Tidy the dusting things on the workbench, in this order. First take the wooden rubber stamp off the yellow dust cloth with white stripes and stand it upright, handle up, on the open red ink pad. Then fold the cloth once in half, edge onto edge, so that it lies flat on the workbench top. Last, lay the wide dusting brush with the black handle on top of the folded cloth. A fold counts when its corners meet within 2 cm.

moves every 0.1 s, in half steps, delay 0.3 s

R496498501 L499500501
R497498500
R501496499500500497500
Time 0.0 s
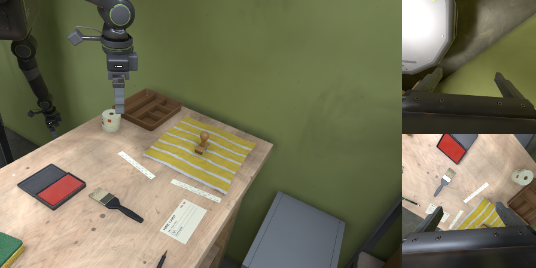C536 R460605412500600500474500597110e410501392 L334768578507599512469491595110e323641563

R506494495500502497500
R509490489500504494500
R515488484500506492500
R519486480502508490500
R522484474502510487500
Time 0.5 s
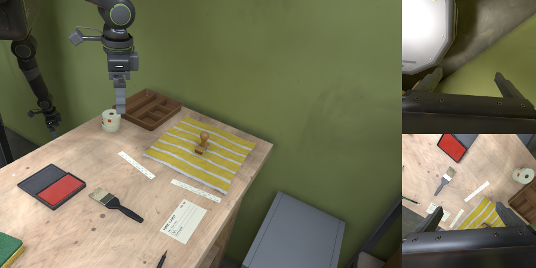C536 R462604411502600500475501597110e408502390 L334768578507599512469491595110e323641563

R525484469502510485500
R530484465502512485500
R533484459504516483500
R534486458504518483500
R536490454505520482500
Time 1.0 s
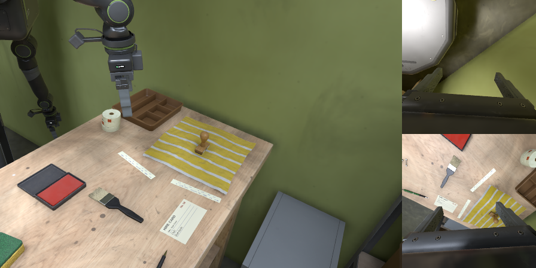C536 R469600403514599502485501599110e402510379 L334768578507599512469491595110e323641563

R536494451505524482500
R536502451505526482500e481584458
R536508454506528483500e485598460
R537516455509530483500e493606471 Le503500500
R539524459511530485500
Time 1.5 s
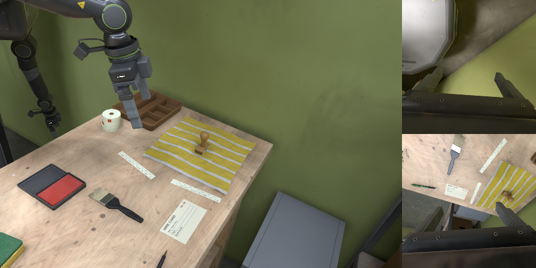C536 R480599389531595502506496600110e395529367 L334768578507599512469491595110e323641563

R540534469510532488500
R542542481513534491500
R544550495515534492500
R545558508514534495500
R547562525514532498500
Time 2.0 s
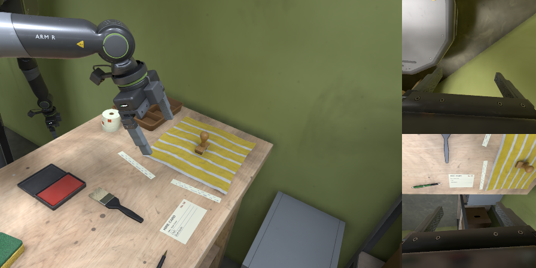C536 R492607379543590501534483592110e397559364 L334768578507599512469491595110e323641563

R548564543514530501500
R548564562517530504500
R547562579515528505500
R545558594512524508500
R542550608512522510500
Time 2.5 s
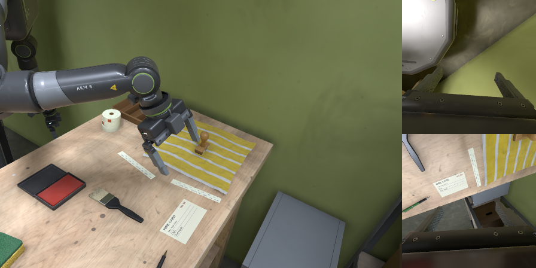C536 R506626388543590501560470574110e411589378 L334768578507599512469491595110e323641563

R539540616509520510500
R534534620505518512500
R527526619498516513500
R519518613492516512500
R512512600488514511500
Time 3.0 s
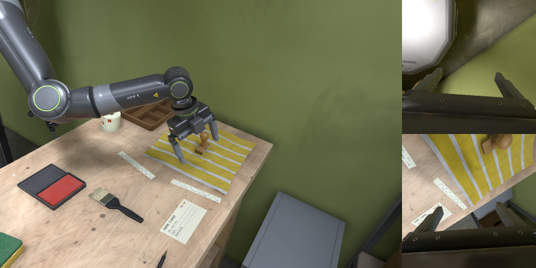C536 R518640417534594502577471556110e429605406 L334768578507599512469491595110e323641563

R506506584484512509500
R501498567480510508500
R499494552478508506500
R497492544479508503500
R496490537480508502500
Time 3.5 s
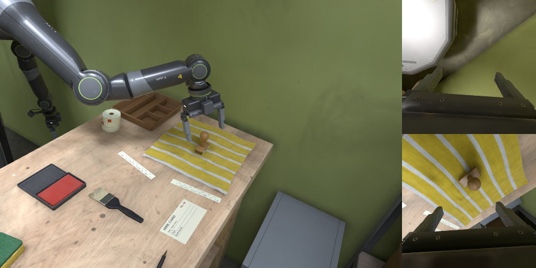C536 R522643443523596486586486548110e439607435 L334768578507599512469491595110e323641563

R494488529483506502500
R495488524486504502500
R495488521487504501500
R495488515489502499500
R494492511493502501500
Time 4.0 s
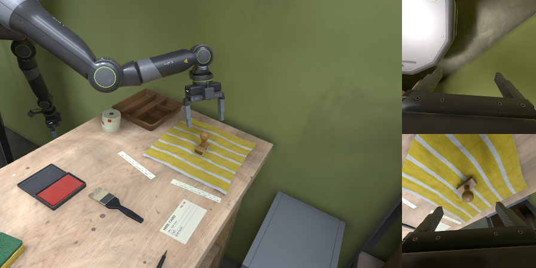C536 R521641453519593468590497544110e442605450 L334768578507599512469491595110e323641563

R497494506496502501500
hold
R497498500
hold
hold
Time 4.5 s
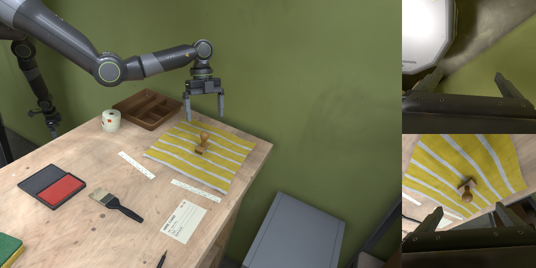C536 R521639456518591462591500543110e443604454 L334768578507599512469491595110e323641563

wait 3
R496498498
hold
hold
R499512493500500500460
R502528485500500500460
R505544479500500500460
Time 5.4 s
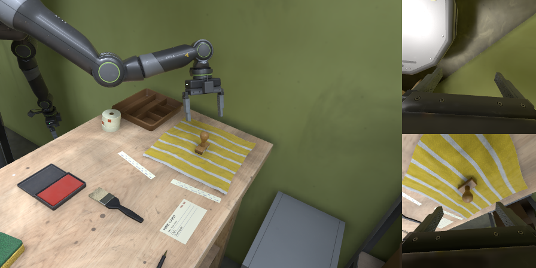C536 R520639456518591462590500543110e442604454 L334768578507599512469491595110e323641563

R507554475
R508556473
R507554475500500497460
R505544479500500497473
R502532485500498500500
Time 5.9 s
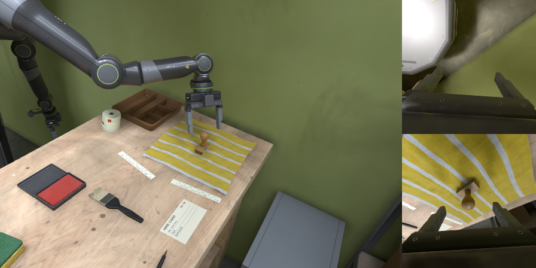C536 R522652450517591462591501542083e442605452 L334768578507599512469491595110e323641563

R500514492
R497502497500500500500
hold
hold
hold
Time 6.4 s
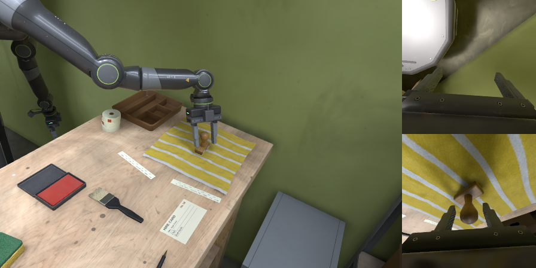C536 R524660446518591462590500543056e442604451 L334768578507599512469491595110e323641563

hold
R497498500500500500460
R497498500500500500460
R497496500500500500460
hold
R497498500500500500465
R497498500
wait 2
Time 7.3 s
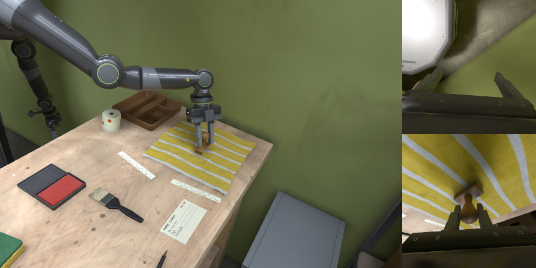C536 R524660447518591462590500543030e443604451 L334768578507599512469491595110e323641563

R497488500
R496468498
R488446487
R473430468500502500500
R454438447500504500500
R440464428
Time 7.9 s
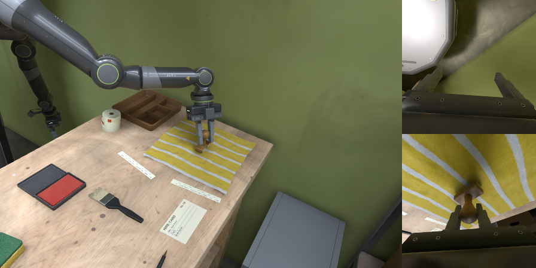C536 R523655446518591462590500543029e442605449 L334768578507599512469491595110e323641563

R434484416500502500500
R432494413500504500500
R427498415
R427498417 L500500500
R423496421499502501500
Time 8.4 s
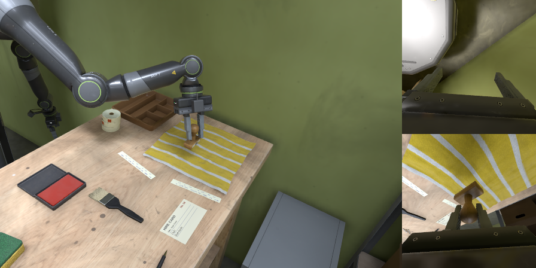C536 R510644429518591462591499541029e430615429 L334768578507599512469491595110e323641563

R418496428499504501500
R414498435
R409498439500502500500
R405496446
R402496454501504501500
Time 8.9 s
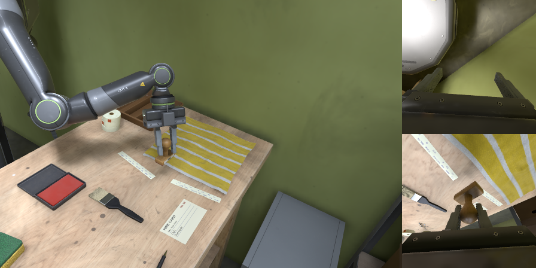C536 R489644407517590461592500539029e412617402 L334768578507599512469491595110e323641563

R397496461
R397496467
R395496471500502500500
R394496475500504500500
R396500478
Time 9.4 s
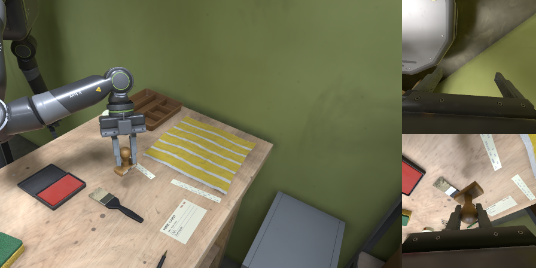C536 R462643393516591461593500537029e388604377 L334768578507599512469491595110e323641563

R400506480501504501500
R416516482
R438530489
R464538493
R483540496
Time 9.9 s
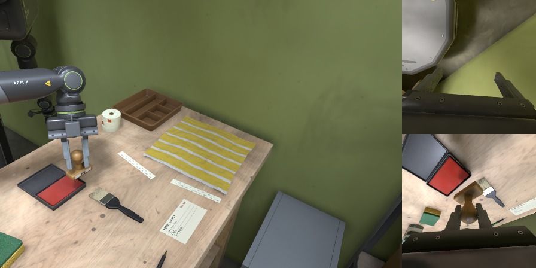C536 R434644386515591460594500535029e371576361 L334768578507599512469491595110e323641563

R492530500
R497514503
hold
hold
hold
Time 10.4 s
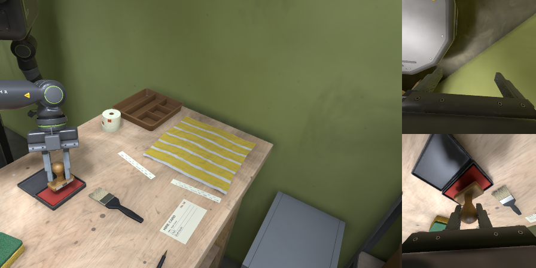C536 R427654385514591461594500535029e363585364 L334768578507599512469491595110e323641563

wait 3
R500496503
hold
R499498501
hold
hold
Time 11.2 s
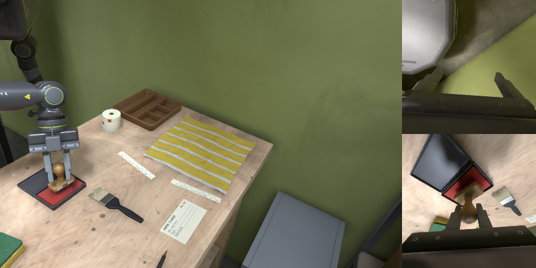C536 R427654385514591460594500535029e363586364 L334768578507599512469491595110e323641563

R497500500
R496504498
R496504498
R496504498
R497506500
R499510501
R499510501
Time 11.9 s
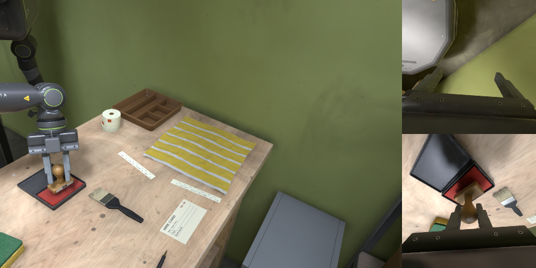C536 R427655384514591460594500535029e362586364 L334768578507599512469491595110e323641563

R499508501
R499498501
hold
hold
hold
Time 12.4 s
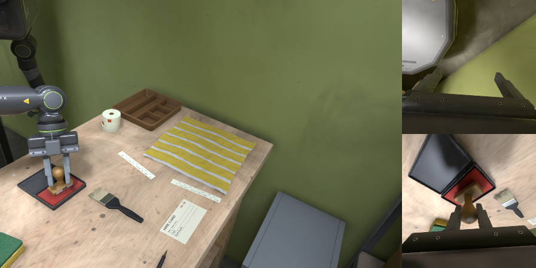C536 R426656384514591460594501535029e361588365 L334768578507599512469491595110e323641563

hold
hold
R499498501500500500517
hold
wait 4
R497490503
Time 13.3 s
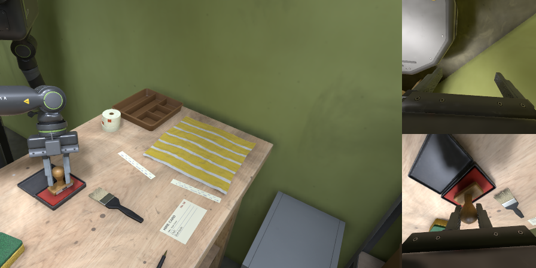C536 R427656384514591460594501535032e361588365 L334768578507599512469491595110e323641563

R494472508
R494450517
R496426528
R514426533500496500500
R553454538501482504500
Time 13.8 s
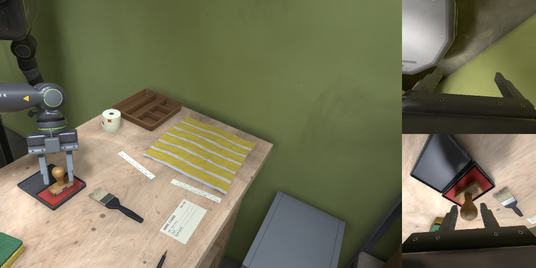C536 R426652385514591461594500535046e365581362 L334768578507599512469491595110e323641563

R587484539502472509500
R600502539504470510500
R602508540504468510500
R600508541502466509500
R600506541502466509500
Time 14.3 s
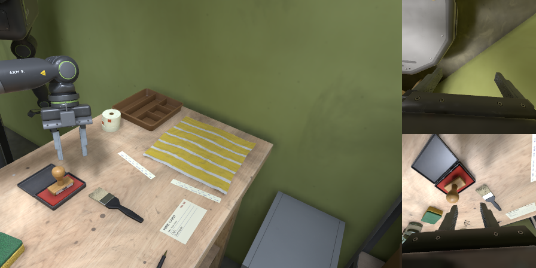C536 R440640395516592464588504548046e379590367 L334768578507599512469491595110e323641563

R600506541502468509500
R597508544501468507500
R593508551501468507500
R588508558502468509500
R583508567502468509500
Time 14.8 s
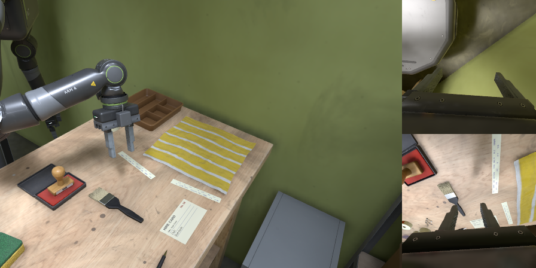C536 R468643406516595473568509573046e401613389 L334768578507599512469491595110e323641563

R574508576503468506500
R564508585503468506500
R555508590502468509500
R545508597502468509500
R536508602502468509500
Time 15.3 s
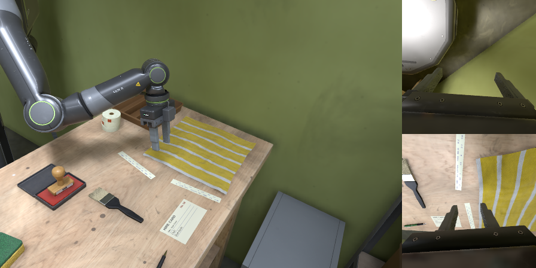C536 R492646425515597481541511590046e421618415 L334768578507599512469491595110e323641563

R525506604502468509500
R518506606504468507500
R512506608504468507500
R509506608504468510500
R508506609504468510500
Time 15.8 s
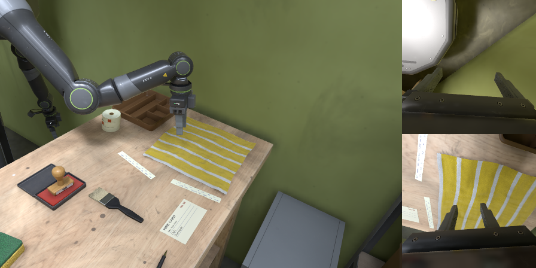C536 R503648453510599488510511599046e432617440 L334768578507599512469491595110e323641563

R508508607504470507500
R508512604504470507500
R506520592504474507500
R504532570501484504500
R501540545501492501500
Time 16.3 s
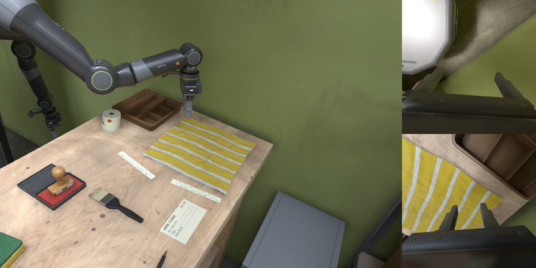C536 R506651483504600493479507597046e437609462 L334768578507599512469491595110e323641563

R499540523
R498534507
R499518499
hold
hold
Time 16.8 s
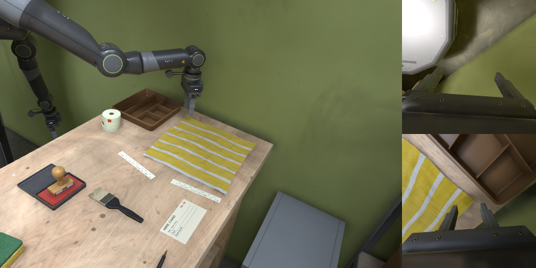C536 R507661498501600495468505594046e439603471 L334768578507599512469491595110e323641563

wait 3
R497498497
hold
hold
R496498498500500500483
R496500498
R496504498
R496508498
R497510497
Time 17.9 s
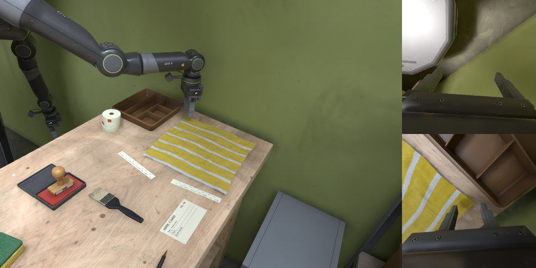C536 R507663498502600495468505595046e439604471 L334768578507599512469491595110e323641563

R497510497
R497508497
R497508500
R497510500
R497510500
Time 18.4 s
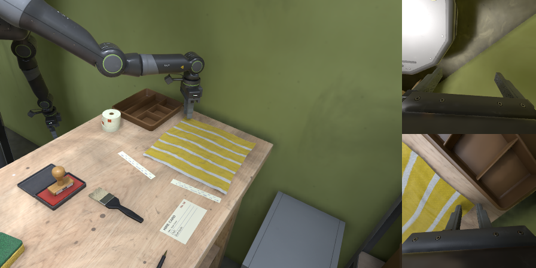C536 R507666497502600495468505595029e439604471 L334768578507599512469491595110e323641563

R499508499
R499508499
R497498497
hold
hold
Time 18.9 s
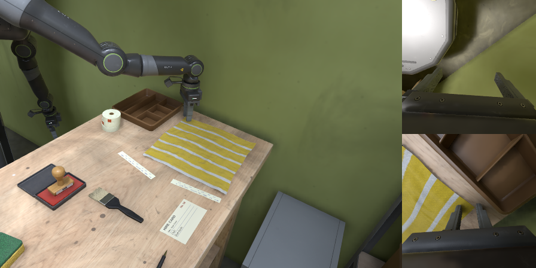C536 R507668498501600495468505595029e439603472 L334768578507599512469491595110e323641563

hold
hold
hold
R499500496500500500471
R500500492
R502500485
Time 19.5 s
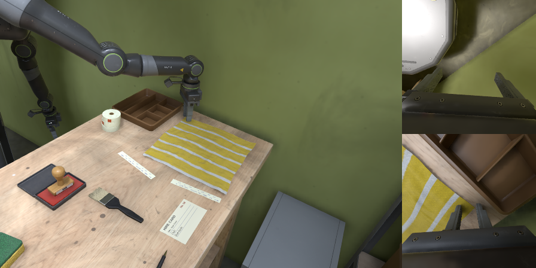C536 R507668498501600495468505595029e439603471 L334768578507599512469491595110e323641563

R502500485
hold
R497502497
hold
hold
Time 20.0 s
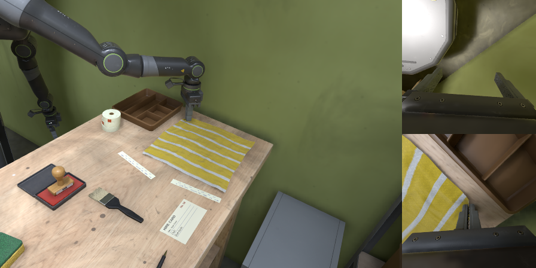C536 R508668495502600495468505595002e440603470 L334768578507599512469491595110e323641563

hold
R499486487500504500500
R503468473501506499500
R510450458502510496500
R514442444500514497500
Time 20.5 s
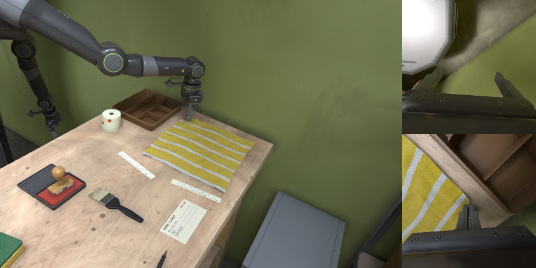C536 R508667494501600495469505595002e440603470 L334768578507599511469491595110e323641563

R517444438501522499500
R517452438503528497500
R518460437502532496500
R517466433502534496500
R517470430503534494500
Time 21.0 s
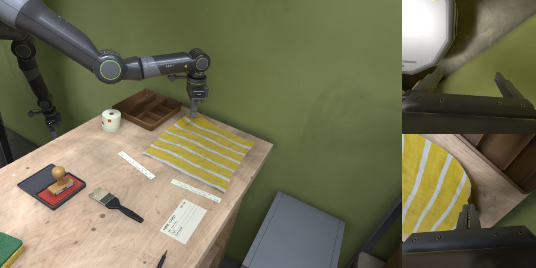C536 R513653480504600496486505599002e441605458 L334768578507599512469491595110e323641563

R513474428503534494500
R510478428503536494500
R508484425503534494500
R502490425505534493500
R495494426505534493500
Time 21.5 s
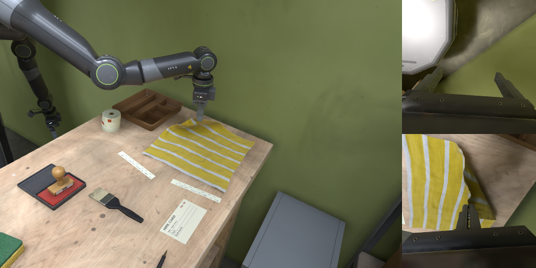C536 R518646460507600497519502598002e443603445 L334768578507599512469491595110e323641563

R488500427505534493500
R479504430505534493500
R466510436506534492500
R453514443506534492500
R443518452506534495500
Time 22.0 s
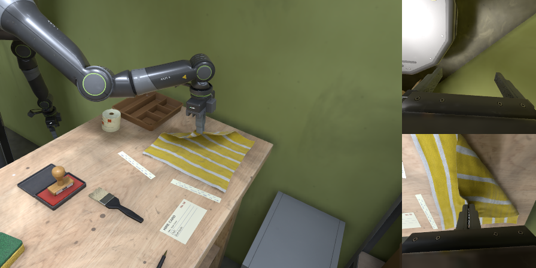C536 R516645440513599498550496586002e439606428 L334768578507599512469491595110e323641563

R437522463506534497500
R432524478506534497500
R427526491507534499500
R425528504506534500500
R427528515506534500500
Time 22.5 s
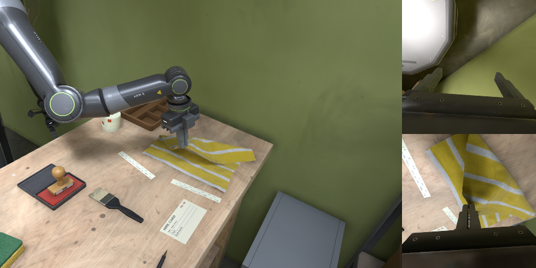C536 R501651428517598498575488565002e422615412 L334768578507599512469491595110e323641563

R437524520506530500500
R448520520504524499500
R459516521504520499500
R469512517503518500500
R481506509501510501500
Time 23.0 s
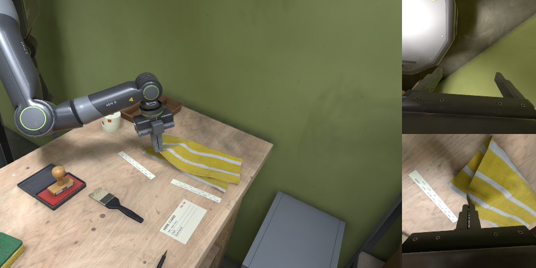C536 R483658431518598498590485540002e407624408 L334768578507599512469491595110e323641563

hold
hold
hold
R499498501
hold
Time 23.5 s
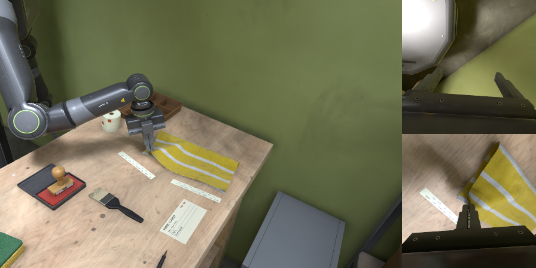C536 R479660433517599498593485533002e404626409 L334768578507599512469491595110e323641563

R498498504
hold
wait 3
R491510508
R487520512
R490524509
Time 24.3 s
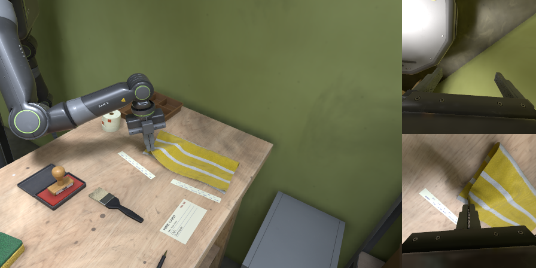C536 R479660433517599498593485533002e404626410 L334768578507599512469491595110e323641563

R493524504
R496516501
hold
hold
hold
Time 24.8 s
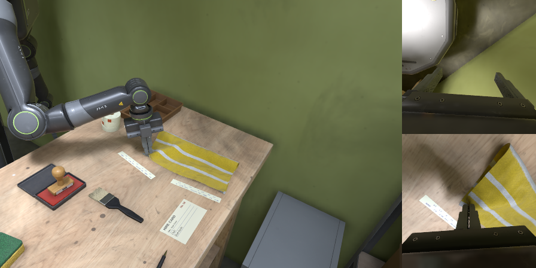C536 R477666435517599498593485533002e400629413 L334768578507599512469491595110e323641563

hold
hold
hold
R499498501500500500528
hold
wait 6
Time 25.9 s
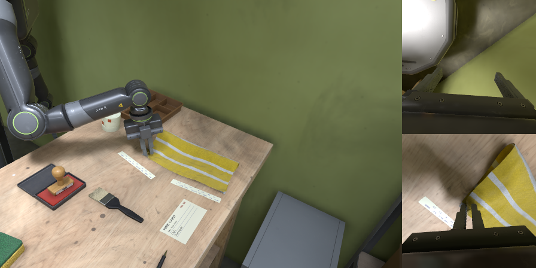C536 R477666435517599498593485533025e401629413 L334768578507599512469491595110e323641563

R490500498
R473500492
R465492489
R465480489
R474458486
R484434479
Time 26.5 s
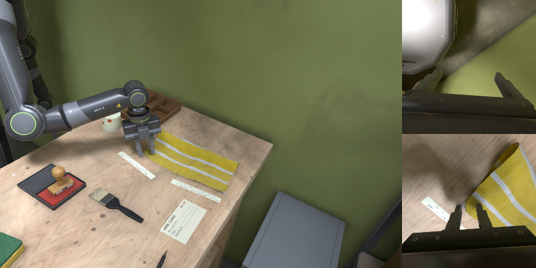C536 R473667434517599498593485533030e397629410 L334768578507599512469491595110e323641563

R492434461497492500500
R497456438493478501500
R499476419490470501500
R498486412489468499500
R498488412489466499500
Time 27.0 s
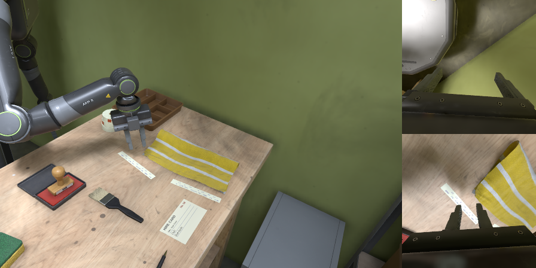C536 R469653426517598497591485538030e397619395 L334768578507599512469491595110e323641563

R500490414489466499500
R501490415487468498500
R501490415487468498500
R500490416487468501500
R500490416487468501500
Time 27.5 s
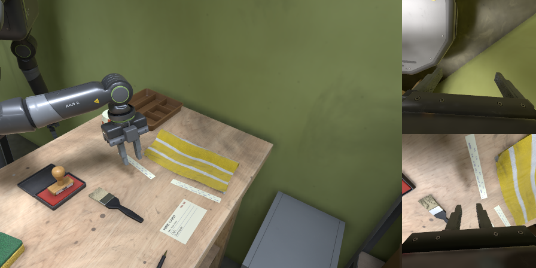C536 R469650402519598492575491566030e392601376 L334768578507599512469491595110e323641563

R501490426489472499500
R498490445492478500500
R497494467496488498500
R498496489499496499500
R499496499
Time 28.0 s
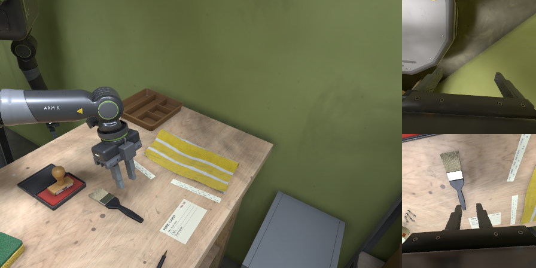C536 R470648380522597488553499585030e388586367 L334768578507599512469491595110e323641563

R499498501
hold
R499508501500500500508
R499522501
R500540500
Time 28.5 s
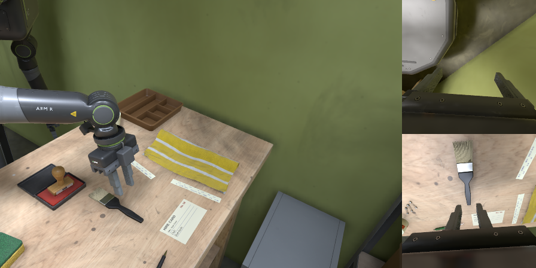C536 R470647377523597488549500587030e387585366 L334768578507599512469491595110e323641563

R503556500
R503558500
R500548500
R499538501
R499534501
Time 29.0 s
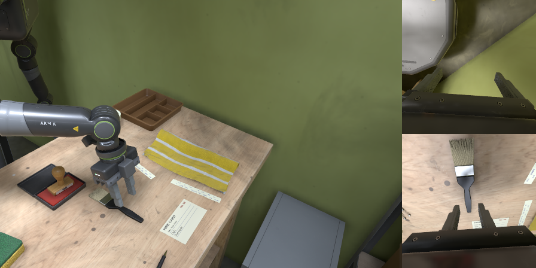C536 R471660376522597488549499587038e387596372 L334768578507599512469491595110e323641563

R499522501
R497508500
hold
hold
R497498503500500500462
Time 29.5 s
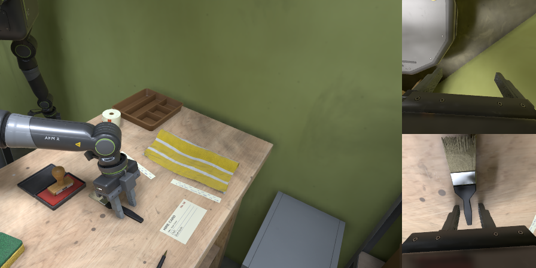C536 R471668376523597488549500587038e387603375 L334768578507599512469491595110e323641563

hold
hold
hold
R499498501
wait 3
R499488501
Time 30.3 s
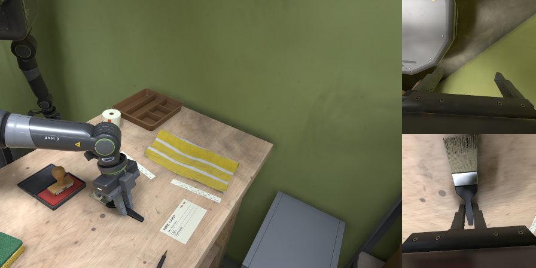C536 R471668376522597488549500587015e387603375 L334768578507599512469491595110e323641563

R499468501
R508448515
R524436532
R543444553499498501500
R558468569
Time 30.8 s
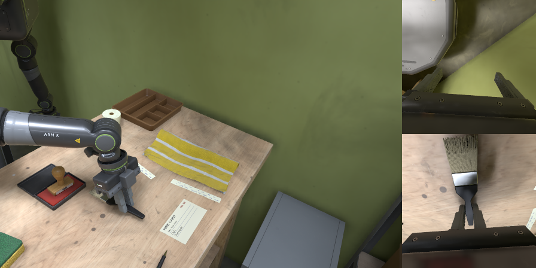C536 R472662377523597488549499587015e388599373 L334768578507599512469491595110e323641563

R567486579500496500500
R569494581
R567496582499496499500
R566496581
R566494581500498500500
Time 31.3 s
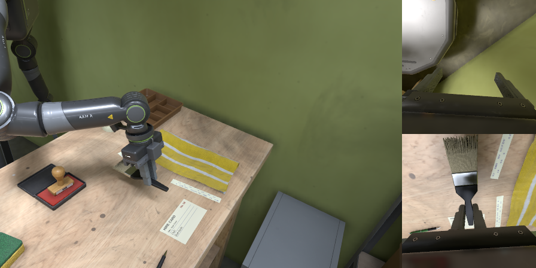C536 R489654396522597488547500588015e405608387 L334768578507599512469491595110e323641563

R567494582501496499500
R567498579
R564502577499498499500
R554510568499498499500
R540524553
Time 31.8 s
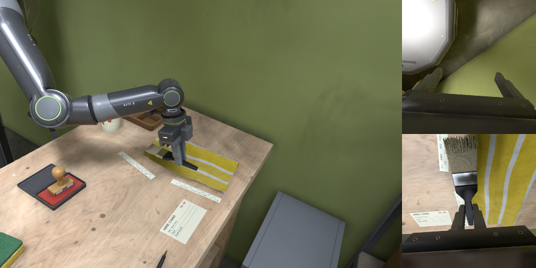C536 R508654418523597489545500590015e424613412 L334768578507599512469491595110e323641563

R524532532
R509536513
R501528504500498500500
R497512500
hold
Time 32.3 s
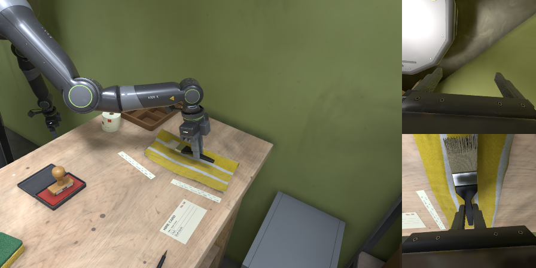C536 R518661431523597489544500590015e433612427 L334768578507599512469491595110e323641563

hold
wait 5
R497504500
R497512500
R497516500
R499514501
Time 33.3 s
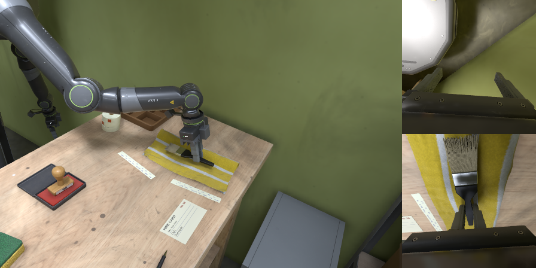C536 R518663430523597489543500590015e433612427 L334768578507599512469491595110e323641563

R497508503
hold
hold
hold
R497498500500500500518
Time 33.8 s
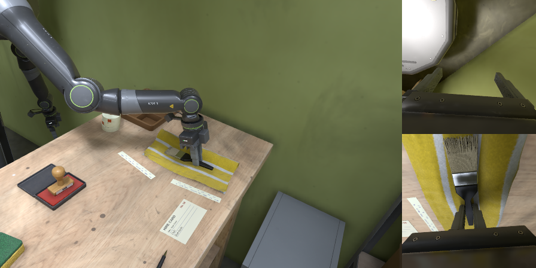C536 R518667430523597489543500590015e433613428 L334768578507599512469491595110e323641563

hold
hold
hold
hold
hold
R499488501
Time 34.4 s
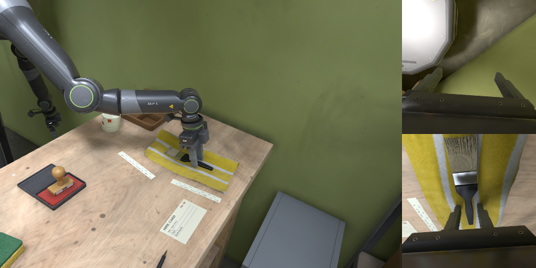C536 R518667430523597489543500590033e432613428 L334768578507599512469491595110e323641563

R499472501
R493452501
R486434502
R480420502
R474414504
R471414507
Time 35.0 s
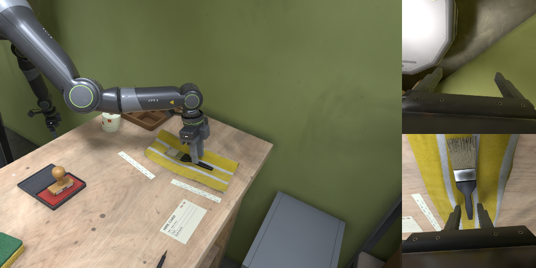C536 R517659431523597489543500590033e432612425 L334768578507599512469491595110e323641563

R471420507
R477434505
R484452504
R490470504
hold
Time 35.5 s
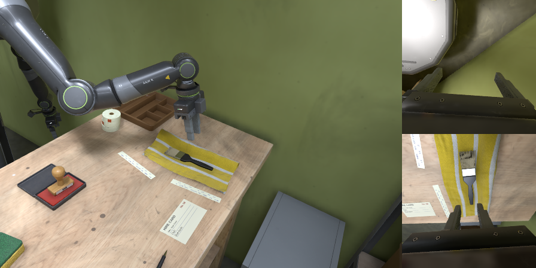C536 R511637432523597489543500590033e432610419 L334768578507599512469491595110e323641563

hold
hold
hold
hold
hold
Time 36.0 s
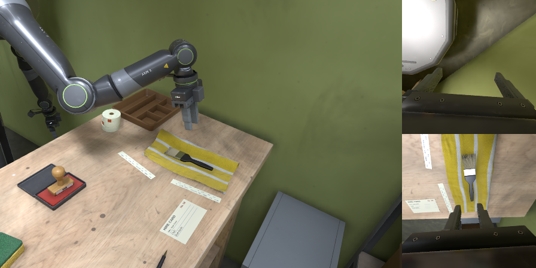C536 R509632432523597489543500590033e433609419 L334768578507599512469491595110e323641563

hold
hold
hold
hold
hold
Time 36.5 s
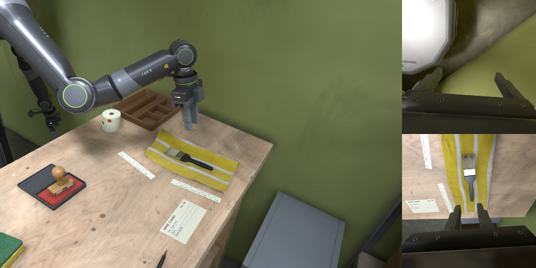C536 R509632432523597489543500590033e433609419 L334768578507599512469491595110e323641563

hold
hold
hold
hold
hold
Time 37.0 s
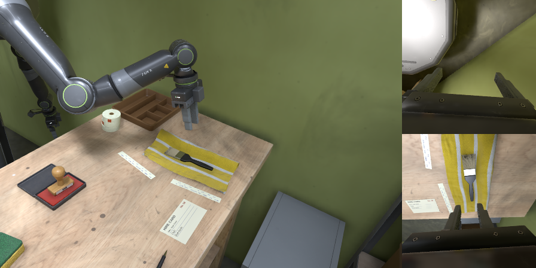C536 R509632432523597489543500590033e433609419 L334768578507599512469491595110e323641563

done
